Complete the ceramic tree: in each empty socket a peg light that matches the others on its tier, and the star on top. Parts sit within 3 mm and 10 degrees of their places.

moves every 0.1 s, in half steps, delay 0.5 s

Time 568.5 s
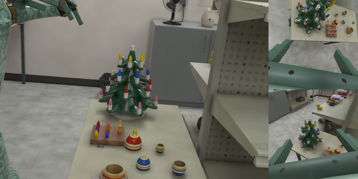C519 R430527542582531548555476420110e374562468 L439550624551578465479472406110e407543706

hold
B502497495
B506488482
R500500496 L500500496 B511476467
B516467454
B518463447
B517464448
B514469455
B511477467
B506488484
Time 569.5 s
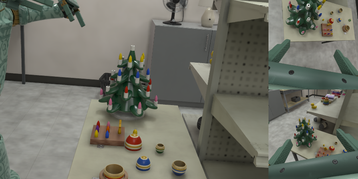C519 R428527527585531542549476416110e369562459 L444550609549578461472471408110e415544696

hold
hold
hold
hold
hold
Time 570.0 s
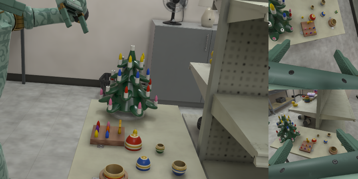C519 R421527491591531527535477409110e350562434 L450550569542578454458472414110e437543659

hold
L502514492501500498460
L507532479503498499460
L515552465505496498460
L520568454506494497460
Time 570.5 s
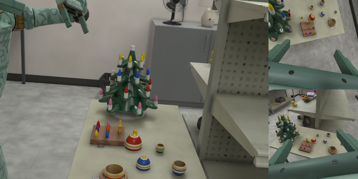C519 R421527492591531527535477409110e350562433 L450550570542578454458472414110e437543657

L523576449507494495462
L524580447508494493500
L522582446508492493500
L522582446510492494500
L522582446510492494500e506550435
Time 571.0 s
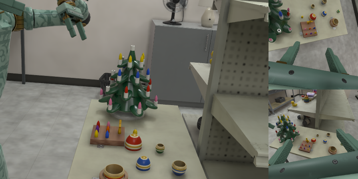C519 R421527492591531527535476409110e350562433 L452557565543579456459474413065e440547653

L522582446510492494500e501554435
L524582447510492494500
L524582447508492493500
L522582446508492493500
L522580446508494493500
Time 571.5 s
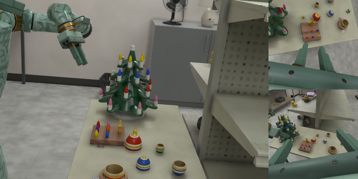C519 R421527492591531527535476409110e350562433 L458580551549580466463484408027e444558637

L522578446507494495500
L520574450506494497500
L515560460
L511544472
L506522485
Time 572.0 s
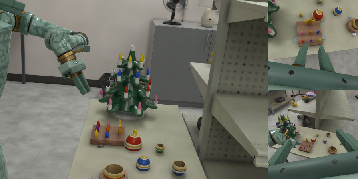C519 R421527492591531527535476409110e350562433 L465605534556580479470496405027e443571619

hold
hold
hold
hold
hold
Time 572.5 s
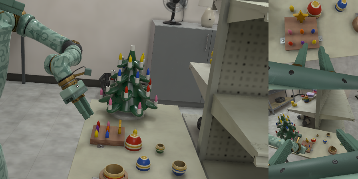C519 R421527492591531527535476409110e350562433 L470621523558580484473500404027e438579605

L508508498
L519518494
L526530489
L529538488
L525542491
L517540493
L508532498
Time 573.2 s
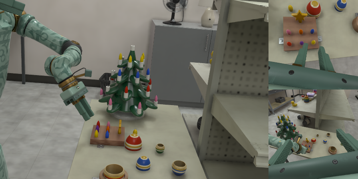C519 R421527492591531527535476409110e350562433 L471622523558579483473500404027e438579604

L503524499
L500512500
hold
L499498502501500498500
hold
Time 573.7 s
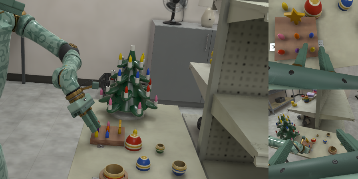C519 R421527492591531527535476409110e350562433 L477633520558580484473500404027e435582600

hold
hold
hold
L498498499
hold
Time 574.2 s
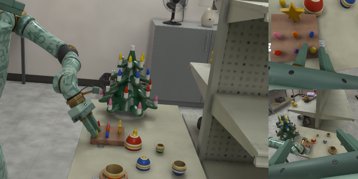C519 R421527492591531527535476409110e350562433 L478636520559579484473500404027e434583600

hold
hold
L499498502500500500480
hold
hold
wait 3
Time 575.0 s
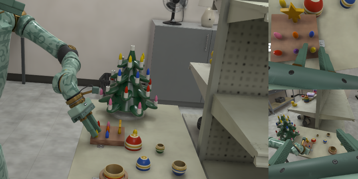C519 R421527492591531527535476409110e350562433 L478636520559579484473500404027e434583600

L500482500
L499464502
L501454507
L501448514
L503436536
L505428557500498500500
L506424574
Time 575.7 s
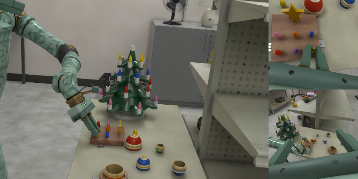C519 R421527492591531527535477409110e350562433 L478635520559579484473500404012e435583600

L504426582500498500500
L502430585500496500500
L501434587
L501438591502496501500
L501440596502494501500
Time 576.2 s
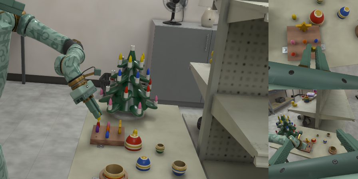C519 R421527492591531527535477409110e350562433 L478619527559579484473500404012e439577609

L501444596
L501446596500496500500
L504448598
L509450598501496503500
L515450599501494503500
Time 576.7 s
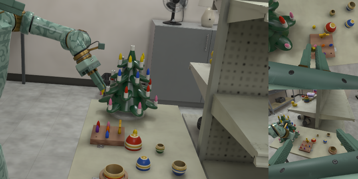C519 R421527492591531527535477409110e350563433 L479600551560579485476500403012e443569631

L520450597
L527450594500498500500
L530452587500498500500
L527460567
L521470545501498498500
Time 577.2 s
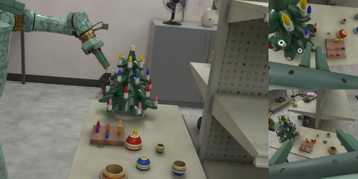C519 R421527492591531527535477409110e350563433 L480585577560579487479500402012e439560654

L512484525
L504494509
hold
hold
hold
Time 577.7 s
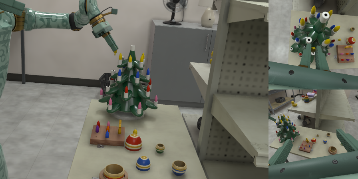C519 R421527493591531527535476409110e350562433 L487573601560579488481499402012e430555670

L502500496
L506500497
L509502496
L509500496
L508500498
L508500498
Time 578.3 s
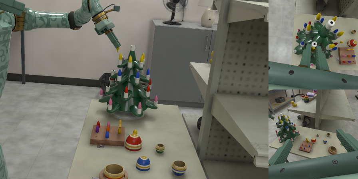C519 R421527492591531527535476409110e350562433 L489571604561579489482500402012e429554672

L508502498
L509502496
L509504496
L508504498
L505504498
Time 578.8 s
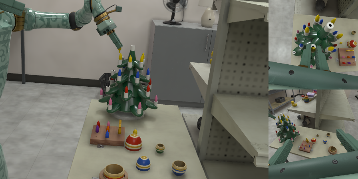C519 R421527492591531527535476409110e350562433 L492571603560579489482500402012e430555670

L503506499
L503508499
L502508501
L500510500
L500510500
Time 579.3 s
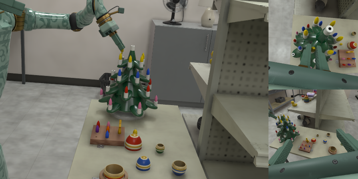C519 R421527492591531527535476409110e350562433 L494572602560579489482500402012e431556668

L498510499
L500498500
L500500500
L500498500
hold
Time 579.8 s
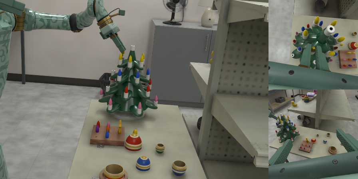C519 R421527492591531527535476409110e350562433 L495575602561579489482500402012e431557668

hold
hold
hold
L499496502
L499494502
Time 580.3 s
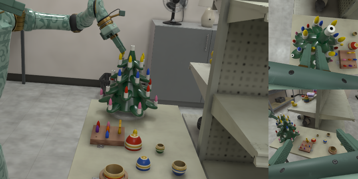C519 R421527492591531527535476409110e350562433 L495575602561579489482500402012e431557668

L497496501
L497500501
L499502502
L500504500
L498504499
L498506499
L499506502
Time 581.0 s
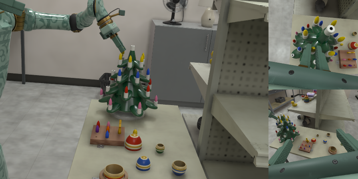C519 R421527492591531527535476409110e350562433 L495574602561579489482500402012e431557668

L499506502
L499506502
L500508500
L500510500
L499512502
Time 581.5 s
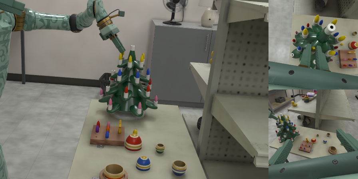C519 R421527492591531527535476409110e350562433 L495576602560579489482500402012e431557668

L499508502
L499500502
hold
hold
hold
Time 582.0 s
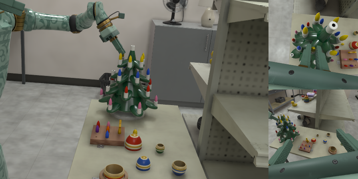C519 R421527492591531527535476409110e350562433 L495578602561579489482500402012e431558669

hold
hold
L500500500500500500511
hold
hold
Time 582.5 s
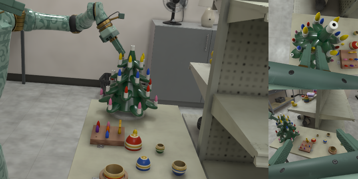C519 R421527492591531527535476409110e350562433 L495578602561579489482500402012e431558669

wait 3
L486488504
L475478505
L471480498
L473490488
L471500466
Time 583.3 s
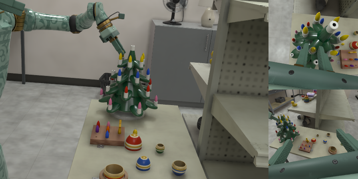C519 R421527492591531527535476409110e350562433 L495578602561579489482500402023e431558669

L462510443
L459520424501502503500
L462526411
L470532409500504500500
L477538408
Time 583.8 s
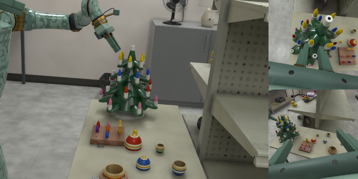C519 R421527492591531527535476409110e350562433 L489575600561579489482500402023e430556670

L484542407500504500500
L493546408500504500504
L503550411
L508552413497504501500
L513556416
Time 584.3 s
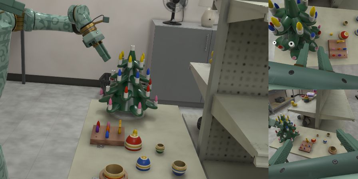C519 R421527492591531527535476409110e350562433 L480581580560579488480500402023e438557656

L519558419500504500500
L522560421
L523564424498504499500
L523566428498506499500
L524568431
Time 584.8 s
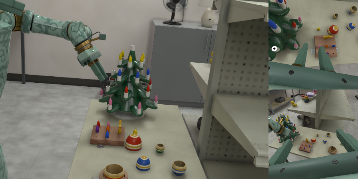C519 R421527492591531527535476409110e350562433 L479594555559579486478500403027e444564634

L520572434
L513576441499502497500
L507572461
L503564481498502499500
L500550496
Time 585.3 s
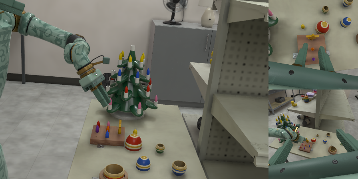C519 R421527492591531527535476409110e350562433 L485613531558580484474500403027e442573613

L500536500
L499520502
hold
L501498503
hold
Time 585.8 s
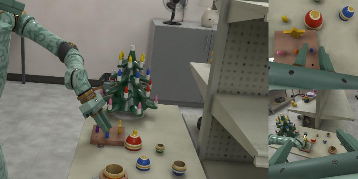C519 R421527492591531527535476409110e350562433 L488631520559579484473500404027e435580598

hold
hold
L500498500500500500480
hold
hold
hold
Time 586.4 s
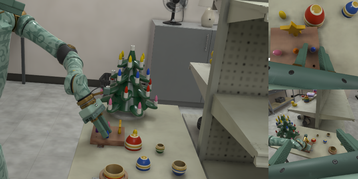C519 R421527492591531527535476409110e350562433 L488636520559579483473500404027e434582597

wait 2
L499482502
L499466502
L499452506
L499444515
L497436539500498500500
L493432564
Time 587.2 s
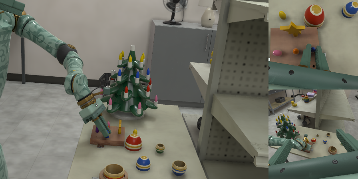C519 R421527492591531527535477409110e350562433 L488636520559579483473500404012e434582597

L489434580502496501500
L489438587
L487444591500496500500
L486448593500496500500e510472587
L487450595502496501500
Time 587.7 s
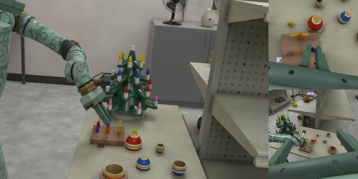C519 R421527492591531527535477409110e350562433 L487623524559579483473500404012e438578604

L487452595502494501500
L487454595
L486456597502496501500
L489460601502496501500
L492462600501496503500
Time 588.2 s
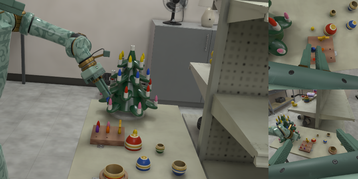C519 R421527492591531527535477409110e350563433 L484606547560579485476499403012e442572627

L499466599499496502500
L505474596500496500500
L509484580
L511490556
L507496529
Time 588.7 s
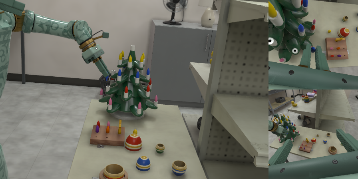C519 R421527492591531527535477409110e350563433 L481594574560579487479500402012e439565652

hold
L500498500
hold
hold
L504500497
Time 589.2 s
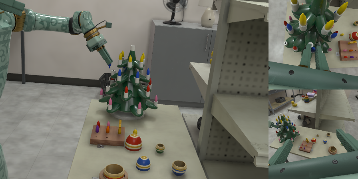C519 R421527493591531527535476409110e350563433 L482588597560579488482500402012e429561670

L506500497
L509500496
L509500496
L509502496
L508502498
L508504498
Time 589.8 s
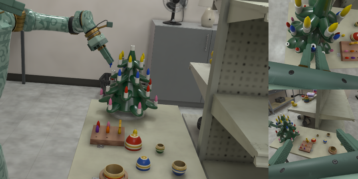C519 R421527492591531527535476409110e350562433 L483588597560579489482500402012e429561671

L505506498
L503508499
L500510500
L498510499
L499510502
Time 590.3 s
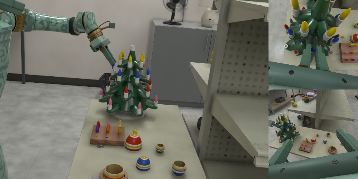C519 R421527492591531527535476409110e350562433 L486588596560579489482500402012e430561669

L500510500
L500510500
L500510500
L500510500
hold
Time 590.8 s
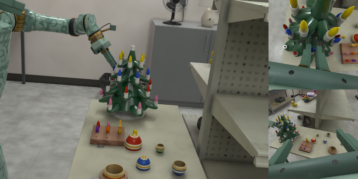C519 R421527492591531527535476409110e350562433 L487591596560579489482500402012e430563669

L500500500
hold
hold
hold
hold
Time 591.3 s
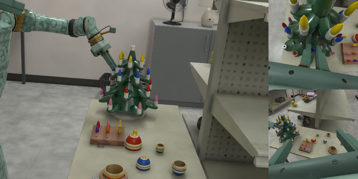C519 R421527492591531527535476409110e350562433 L487593596560579489482500402012e430564669

hold
L498500499500500500511
hold
hold
L499498502
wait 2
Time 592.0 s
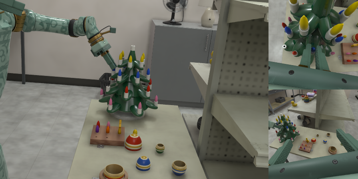C519 R421527492591531527535476409110e350562433 L487593596560579489482500402012e430564669

L486488501
L473478504
L470480497
L472488485
L465496460502504501500
L455506435502508501500
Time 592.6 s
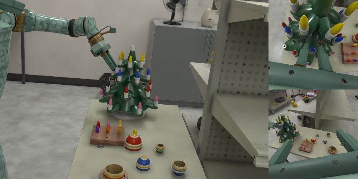C519 R421527492591531527535476409110e350562433 L487593596560579489482500402023e430564669

L457518415499510502500
L463528405499512502500
L475540403502514501500
L490550406502516501504
L502560412499516502500
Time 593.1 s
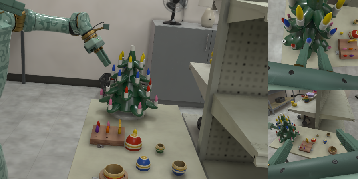C519 R421527493591531527535476409110e350562433 L479590592560579488480500402023e431562668

L511566417499516502500
L519570422500516500500
L524576426498514499500
L524580434497512501500
L521580443499512502500
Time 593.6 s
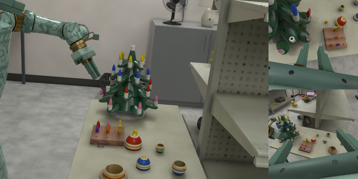C519 R421527492591531527535476409110e350562433 L471599567557580482469501405027e440568648

L515574460
L507566479
L503552495
L504538502
L501520503
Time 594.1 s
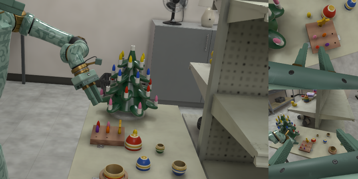C519 R421527492591531527535476409110e350562433 L475619545553581475457500410027e440580631

hold
hold
L500500500500500500480
hold
hold
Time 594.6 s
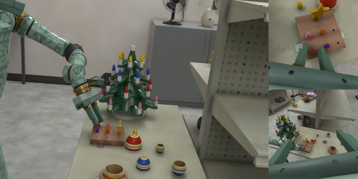C519 R421527492591531527535476409110e350562433 L478635539552581473454500411027e437587626

hold
hold
hold
L499482502
L499464502
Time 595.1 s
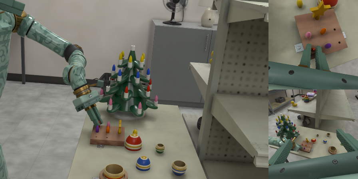C519 R421527492591531527535476409110e350562433 L478636539552581473454500411012e437588626

L499452506
L497444514500498500500
L495434538501494498500
L493430564500492500500
L492434582500490500500
L493442589500488500500
L495448593500486500500
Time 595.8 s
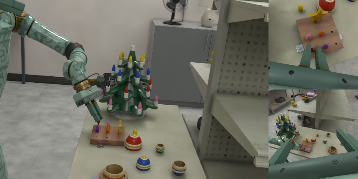C519 R421527492591531527535476409110e350562433 L477630540552581473454500411012e438585627

L495454597502486501500
L501464598502488501500
L510472596500490500500
L514484580500492500500
L515492556
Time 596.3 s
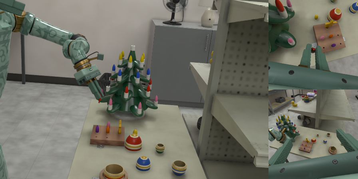C519 R421527492591531527535476409110e350563433 L476614555554580476460500409012e439576642

L510496528
L502498508
hold
hold
L503500499
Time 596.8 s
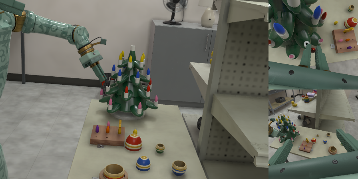C519 R421527492591531527535477409110e350563433 L477603581557580482470500405012e433569663

L505500498
L506500497
L507500495
L507498495
L507500495
L509500496
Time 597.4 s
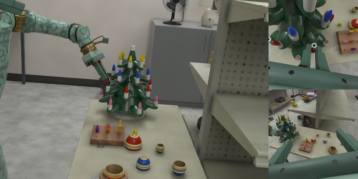C519 R421527492591531527535476409110e350562433 L479603586557580483471500404012e431569665

L507502495
L505504496
L504506497
L503508499
L500508500
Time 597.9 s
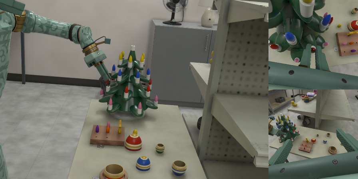C519 R421527492591531527535476409110e350562433 L481603585557580483471500404012e432569664

L499508502
L499510502
L499510502
L499508502
L500508500
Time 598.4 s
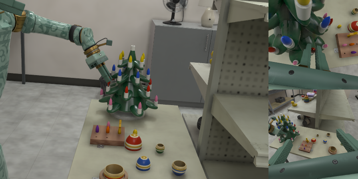C519 R421527492591531527535476409110e350562433 L483605584557581483471500404012e433570663

L500510500
L499508502
L500500500
hold
hold
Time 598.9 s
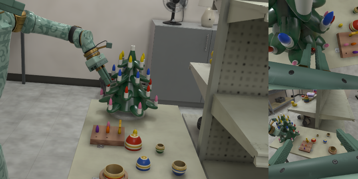C519 R421527492591531527535476409110e350562433 L483608584557580482471500404012e432571663

L499500502
hold
hold
L499500502500500500511
hold
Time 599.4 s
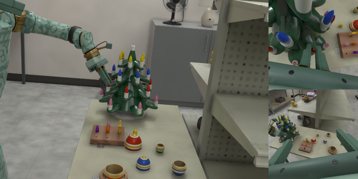C519 R421527492591531527535476409110e350562433 L483608584557580483471500404012e432571663

hold
hold
hold
hold
L486488504
L475478505
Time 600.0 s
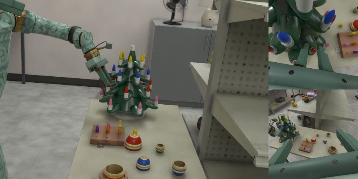C519 R421527492591531527535476409110e350562433 L483608584557580483471500404023e432572663

L473476499
L474480488
L471484462502502501500
L468486433500506500500
L477498412500508500500
L491512402500510500504
L512532406500512500500
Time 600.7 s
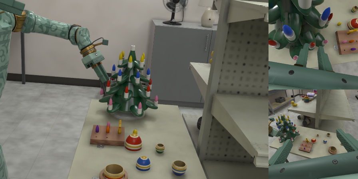C519 R421527492591531527535476409110e350562433 L478604584557580482471500404023e432570664

L528548415498512499500
L539558423498512499500
L545564433499512497500
L545570442499510497500
L541576449498508499500
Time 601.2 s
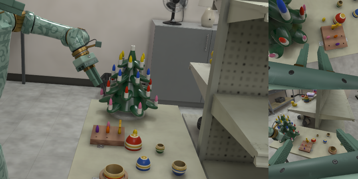C519 R421527492591531527535476409110e350562433 L473604563556580479464500407027e439571648

L528570465498506499500
L513562484
L505550496
L502538501
L501520503
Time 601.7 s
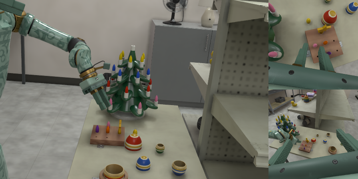C519 R421527492591531527535476409110e350562433 L483620545554580474456501410027e440580630

hold
hold
hold
L499500502500500500480
hold
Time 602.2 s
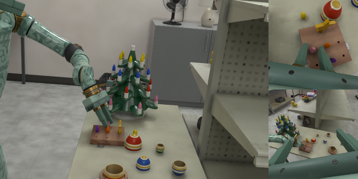C519 R421527492591531527535476409110e350562433 L487636540553580472453500411027e437586624

hold
hold
hold
hold
L500484500
L500468500
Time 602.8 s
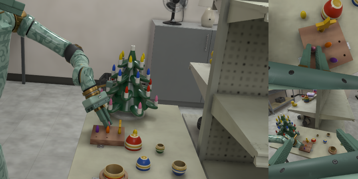C519 R421527492591531527535476409110e350562433 L487636540553580472453500412012e437587624

L499462502
L496466507
L487468520
L476466540500498500500
L468460560
L462456575500496500500
L462458584
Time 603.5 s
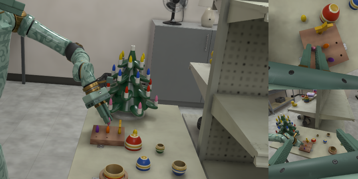C519 R421527492591531527535476409110e350562433 L487631540553580472453500412012e438585625

L462460587500496500500
L465464590502494501500
L468468594502494501500
L473472597502494501500
L479476598
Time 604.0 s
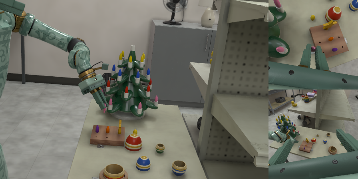C519 R421527492591531527535477409110e350563433 L480621553554579473455500411012e438581639

L484482601500496500500
L492490603500494500500
L504498602500494500500
L517506600500496500500
L531516594502496501500
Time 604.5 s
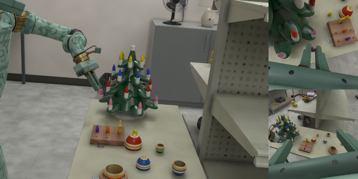C519 R421527492591531527535477409110e350563433 L471611578556579475459500409012e431574663

L545524586502494501500
L558528574
L565528560500496500500
L557522542
L543516526
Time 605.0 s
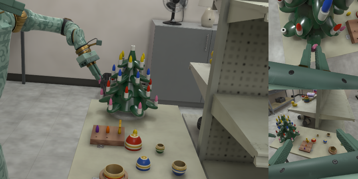C519 R421527492591531527535477409110e350563433 L471609603556579477463500407012e414564685

L522508510
L506500501
L500498500
hold
hold
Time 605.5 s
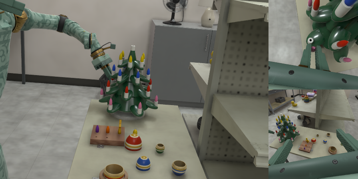C519 R421527492591531527535476409110e350562433 L485617623556580480467500406012e409562689

L502500496
L505500496
L507498495
L507498495
L507500495
L507502495
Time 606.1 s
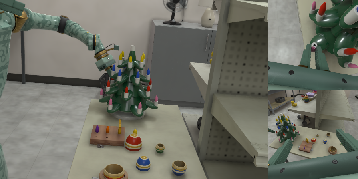C519 R421527492591531527535476409110e350562433 L490618625557580480467500406012e410563688

L507502495
L507502495
L505504496
L501508498
L500510500
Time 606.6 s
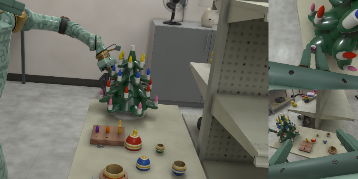C519 R421527492591531527535476409110e350562433 L491618624557580480467500406012e411564687

L500508500
L499508502
L499510502
L499510502
L498510499
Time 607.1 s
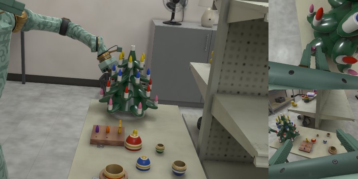C519 R421527492591531527535476409110e350562433 L493619622557580480467500406012e413566686

L498508499
L500506500
L499506502
L500500500500500500500
hold
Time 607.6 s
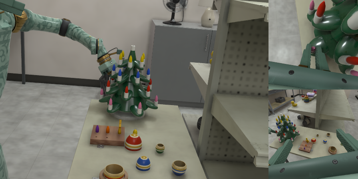C519 R421527492591531527535476409110e350562433 L493623622557580480467500406012e413567685

hold
hold
hold
hold
L499500502500500500511
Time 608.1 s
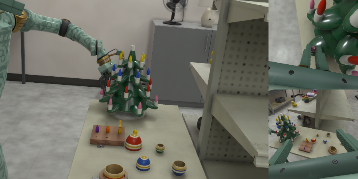C519 R421527492591531527535476409110e350562433 L493624622557580480467500406012e413567685

hold
hold
hold
L498498499
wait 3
L486486504
L471474507
L454464505
L440462493500498500500
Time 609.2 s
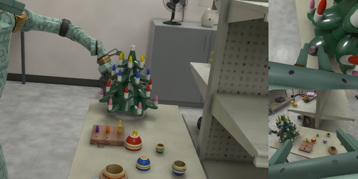C519 R421527492591531527535476409110e350562433 L493624622557580480467500406023e413567685

L431468467500494500500
L432476441500492500500
L443486419500492500500
L454494409499490502500
L465500404499490502500
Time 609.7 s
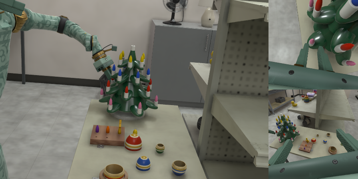C519 R421527492591531527535476409110e350562433 L486618623557580480467500406023e409563689

L476504401500490500540
L489506399500490500540
L499504397500490500523
L508506400500490500500
L518508403498488499500
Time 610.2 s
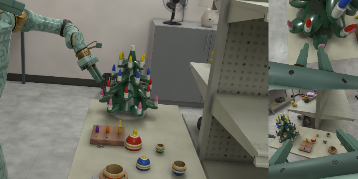C519 R421527492591531527535476409110e350562433 L470613604559580485475500403023e415567684

L526508405498488499500
L534506407500490500500
L542508409500490500500
L547508412498490499500
L553508415498492499500
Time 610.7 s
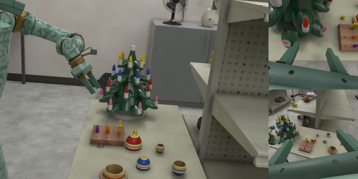C519 R421527492591531527535476409110e350562433 L469615579560579490483500401066e433579656

L557508419499492497500
L560512423499492497500
L560512428498494499500
L548508444
L536504463
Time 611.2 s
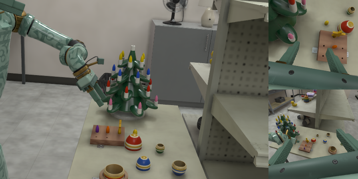C519 R421527492591531527535476409110e350562433 L481617550561579497495500400066e439582626

L521502482
L509500496
L502500501498500499500
hold
L501502503
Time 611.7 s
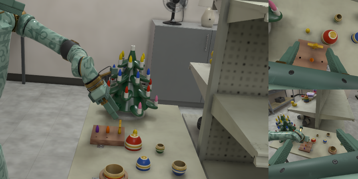C519 R421527492591531527535476409110e350562433 L495620531561579501501501400066e437578600

L505510503
L512522504
L514534503
L512540502
L508534502
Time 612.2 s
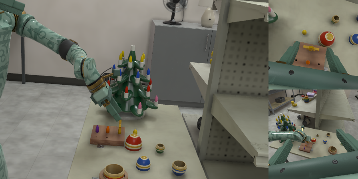C519 R421527492591531527535476409110e350562433 L497620530562579500501500400066e436577597

L503524499
L500512500
hold
hold
hold
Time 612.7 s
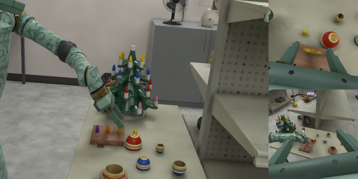C519 R421527492591531527535477409110e350562433 L500629530562579501501500400066e435578595

L500498500500500500475
hold
hold
hold
hold
L497500501500500500493
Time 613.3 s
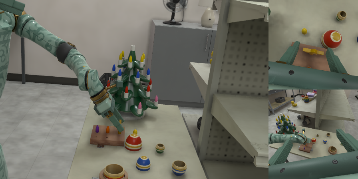C519 R421527492591531527535476409110e350562433 L500631530562579500501500400066e434580595

hold
hold
L500484500
L499466502
L498452504
L497444510
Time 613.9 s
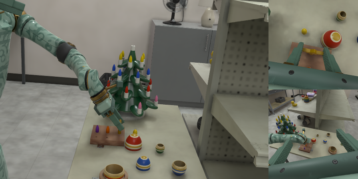C519 R421527492591531527535477409110e350562433 L500631530562579500501500400048e434580595

L496430525e521474536
L493418542500502500500
L492416553500504500500
L491416559500504500500
L492418561502504501500
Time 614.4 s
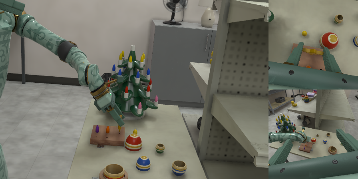C519 R421527492591531527535476409110e350562433 L500625530562579500501500400048e436578596

L493418564502504501500
L492420566502504501500
L492422569500504500500
L494424570500504500500
L498424572500504500500
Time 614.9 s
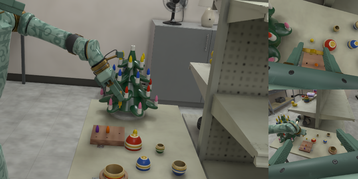C519 R421527492591531527535477409110e350563433 L498606540562578498498499400048e442571611

L500426572502504501500
L501428573502506501500
L505430575
L508434577500504500500
L514438576500504500500
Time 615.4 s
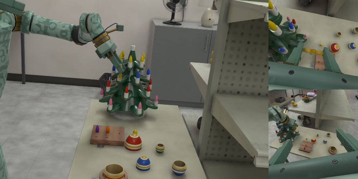C519 R421527492591531527535477409110e350563433 L496582560562578496494500400048e444563628

L519442574500504500500
L520458561
L516472543
L508486523
hold
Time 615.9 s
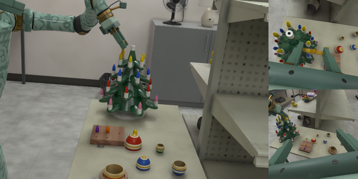C519 R421527492591531527535477409110e350562433 L497565578562578494490500401048e443554644

hold
L500500500
hold
L504498500
L507498499
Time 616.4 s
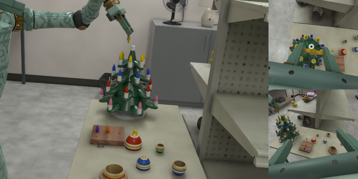C519 R421527492591531527535476409110e350562433 L502553594561579492487500401048e440550652

L508500498
L510500499
L510500499
L508500498
L509500500
L509502500
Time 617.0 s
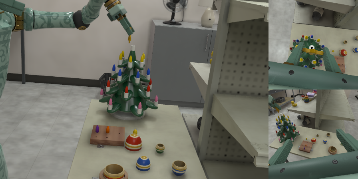C519 R421527492591531527535476409110e350562433 L503553594561579492487500401048e440550651

L507504499
L504506500
L502506501
L499508502
L497508501
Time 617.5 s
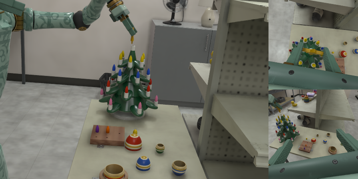C519 R421527492591531527535476409110e350562433 L506553594561579492487500401048e441551649

L498510499
L499510502
L499510502
L499508502
L499508502
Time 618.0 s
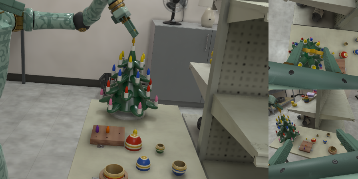C519 R421527492591531527535476409110e350562433 L507555594561578492487500401048e441552649

hold
L499500502
hold
hold
hold
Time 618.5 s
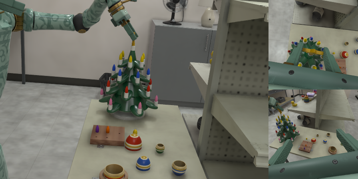C519 R421527492591531527535477409110e350562433 L507558594562578492487500401048e441554650

hold
hold
L499500502500500500518
hold
hold
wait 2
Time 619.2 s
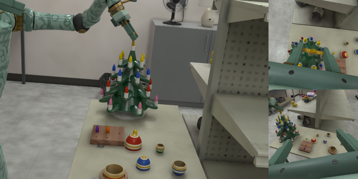C519 R421527492591531527535477409110e350562433 L507558594562578492487500401048e441554650

hold
L487488502
L471476503
L454468505500500496500
L439464508499500493500
L429464509499500490500
L425470509499500490500
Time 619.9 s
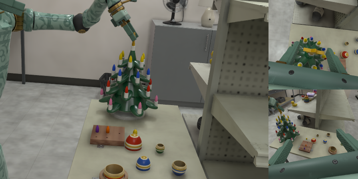C519 R421527492591531527535476409110e350562433 L507558594562578492487500401066e441554650

L436478509499500493500
L456484506500500496500
L478492504
hold
hold
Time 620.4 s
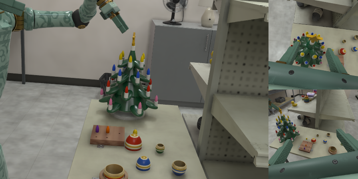C519 R421527492591531527535477409110e350562433 L496551595565576492487500401066e438549657

hold
hold
hold
hold
hold
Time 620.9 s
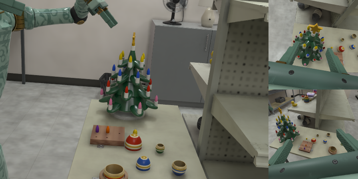C519 R421527492591531527535477409110e350562433 L484547597569572491487500401066e435545662

hold
hold
hold
hold
hold
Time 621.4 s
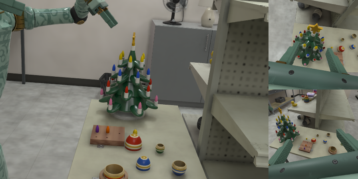C519 R421527492591531527535476409110e350562433 L484547597569572491487500401066e435545662

hold
hold
hold
hold
hold
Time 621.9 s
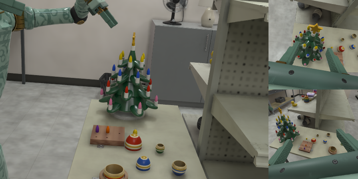C519 R421527492591531527535476409110e350562433 L484547597569572491487500401066e435545662

done
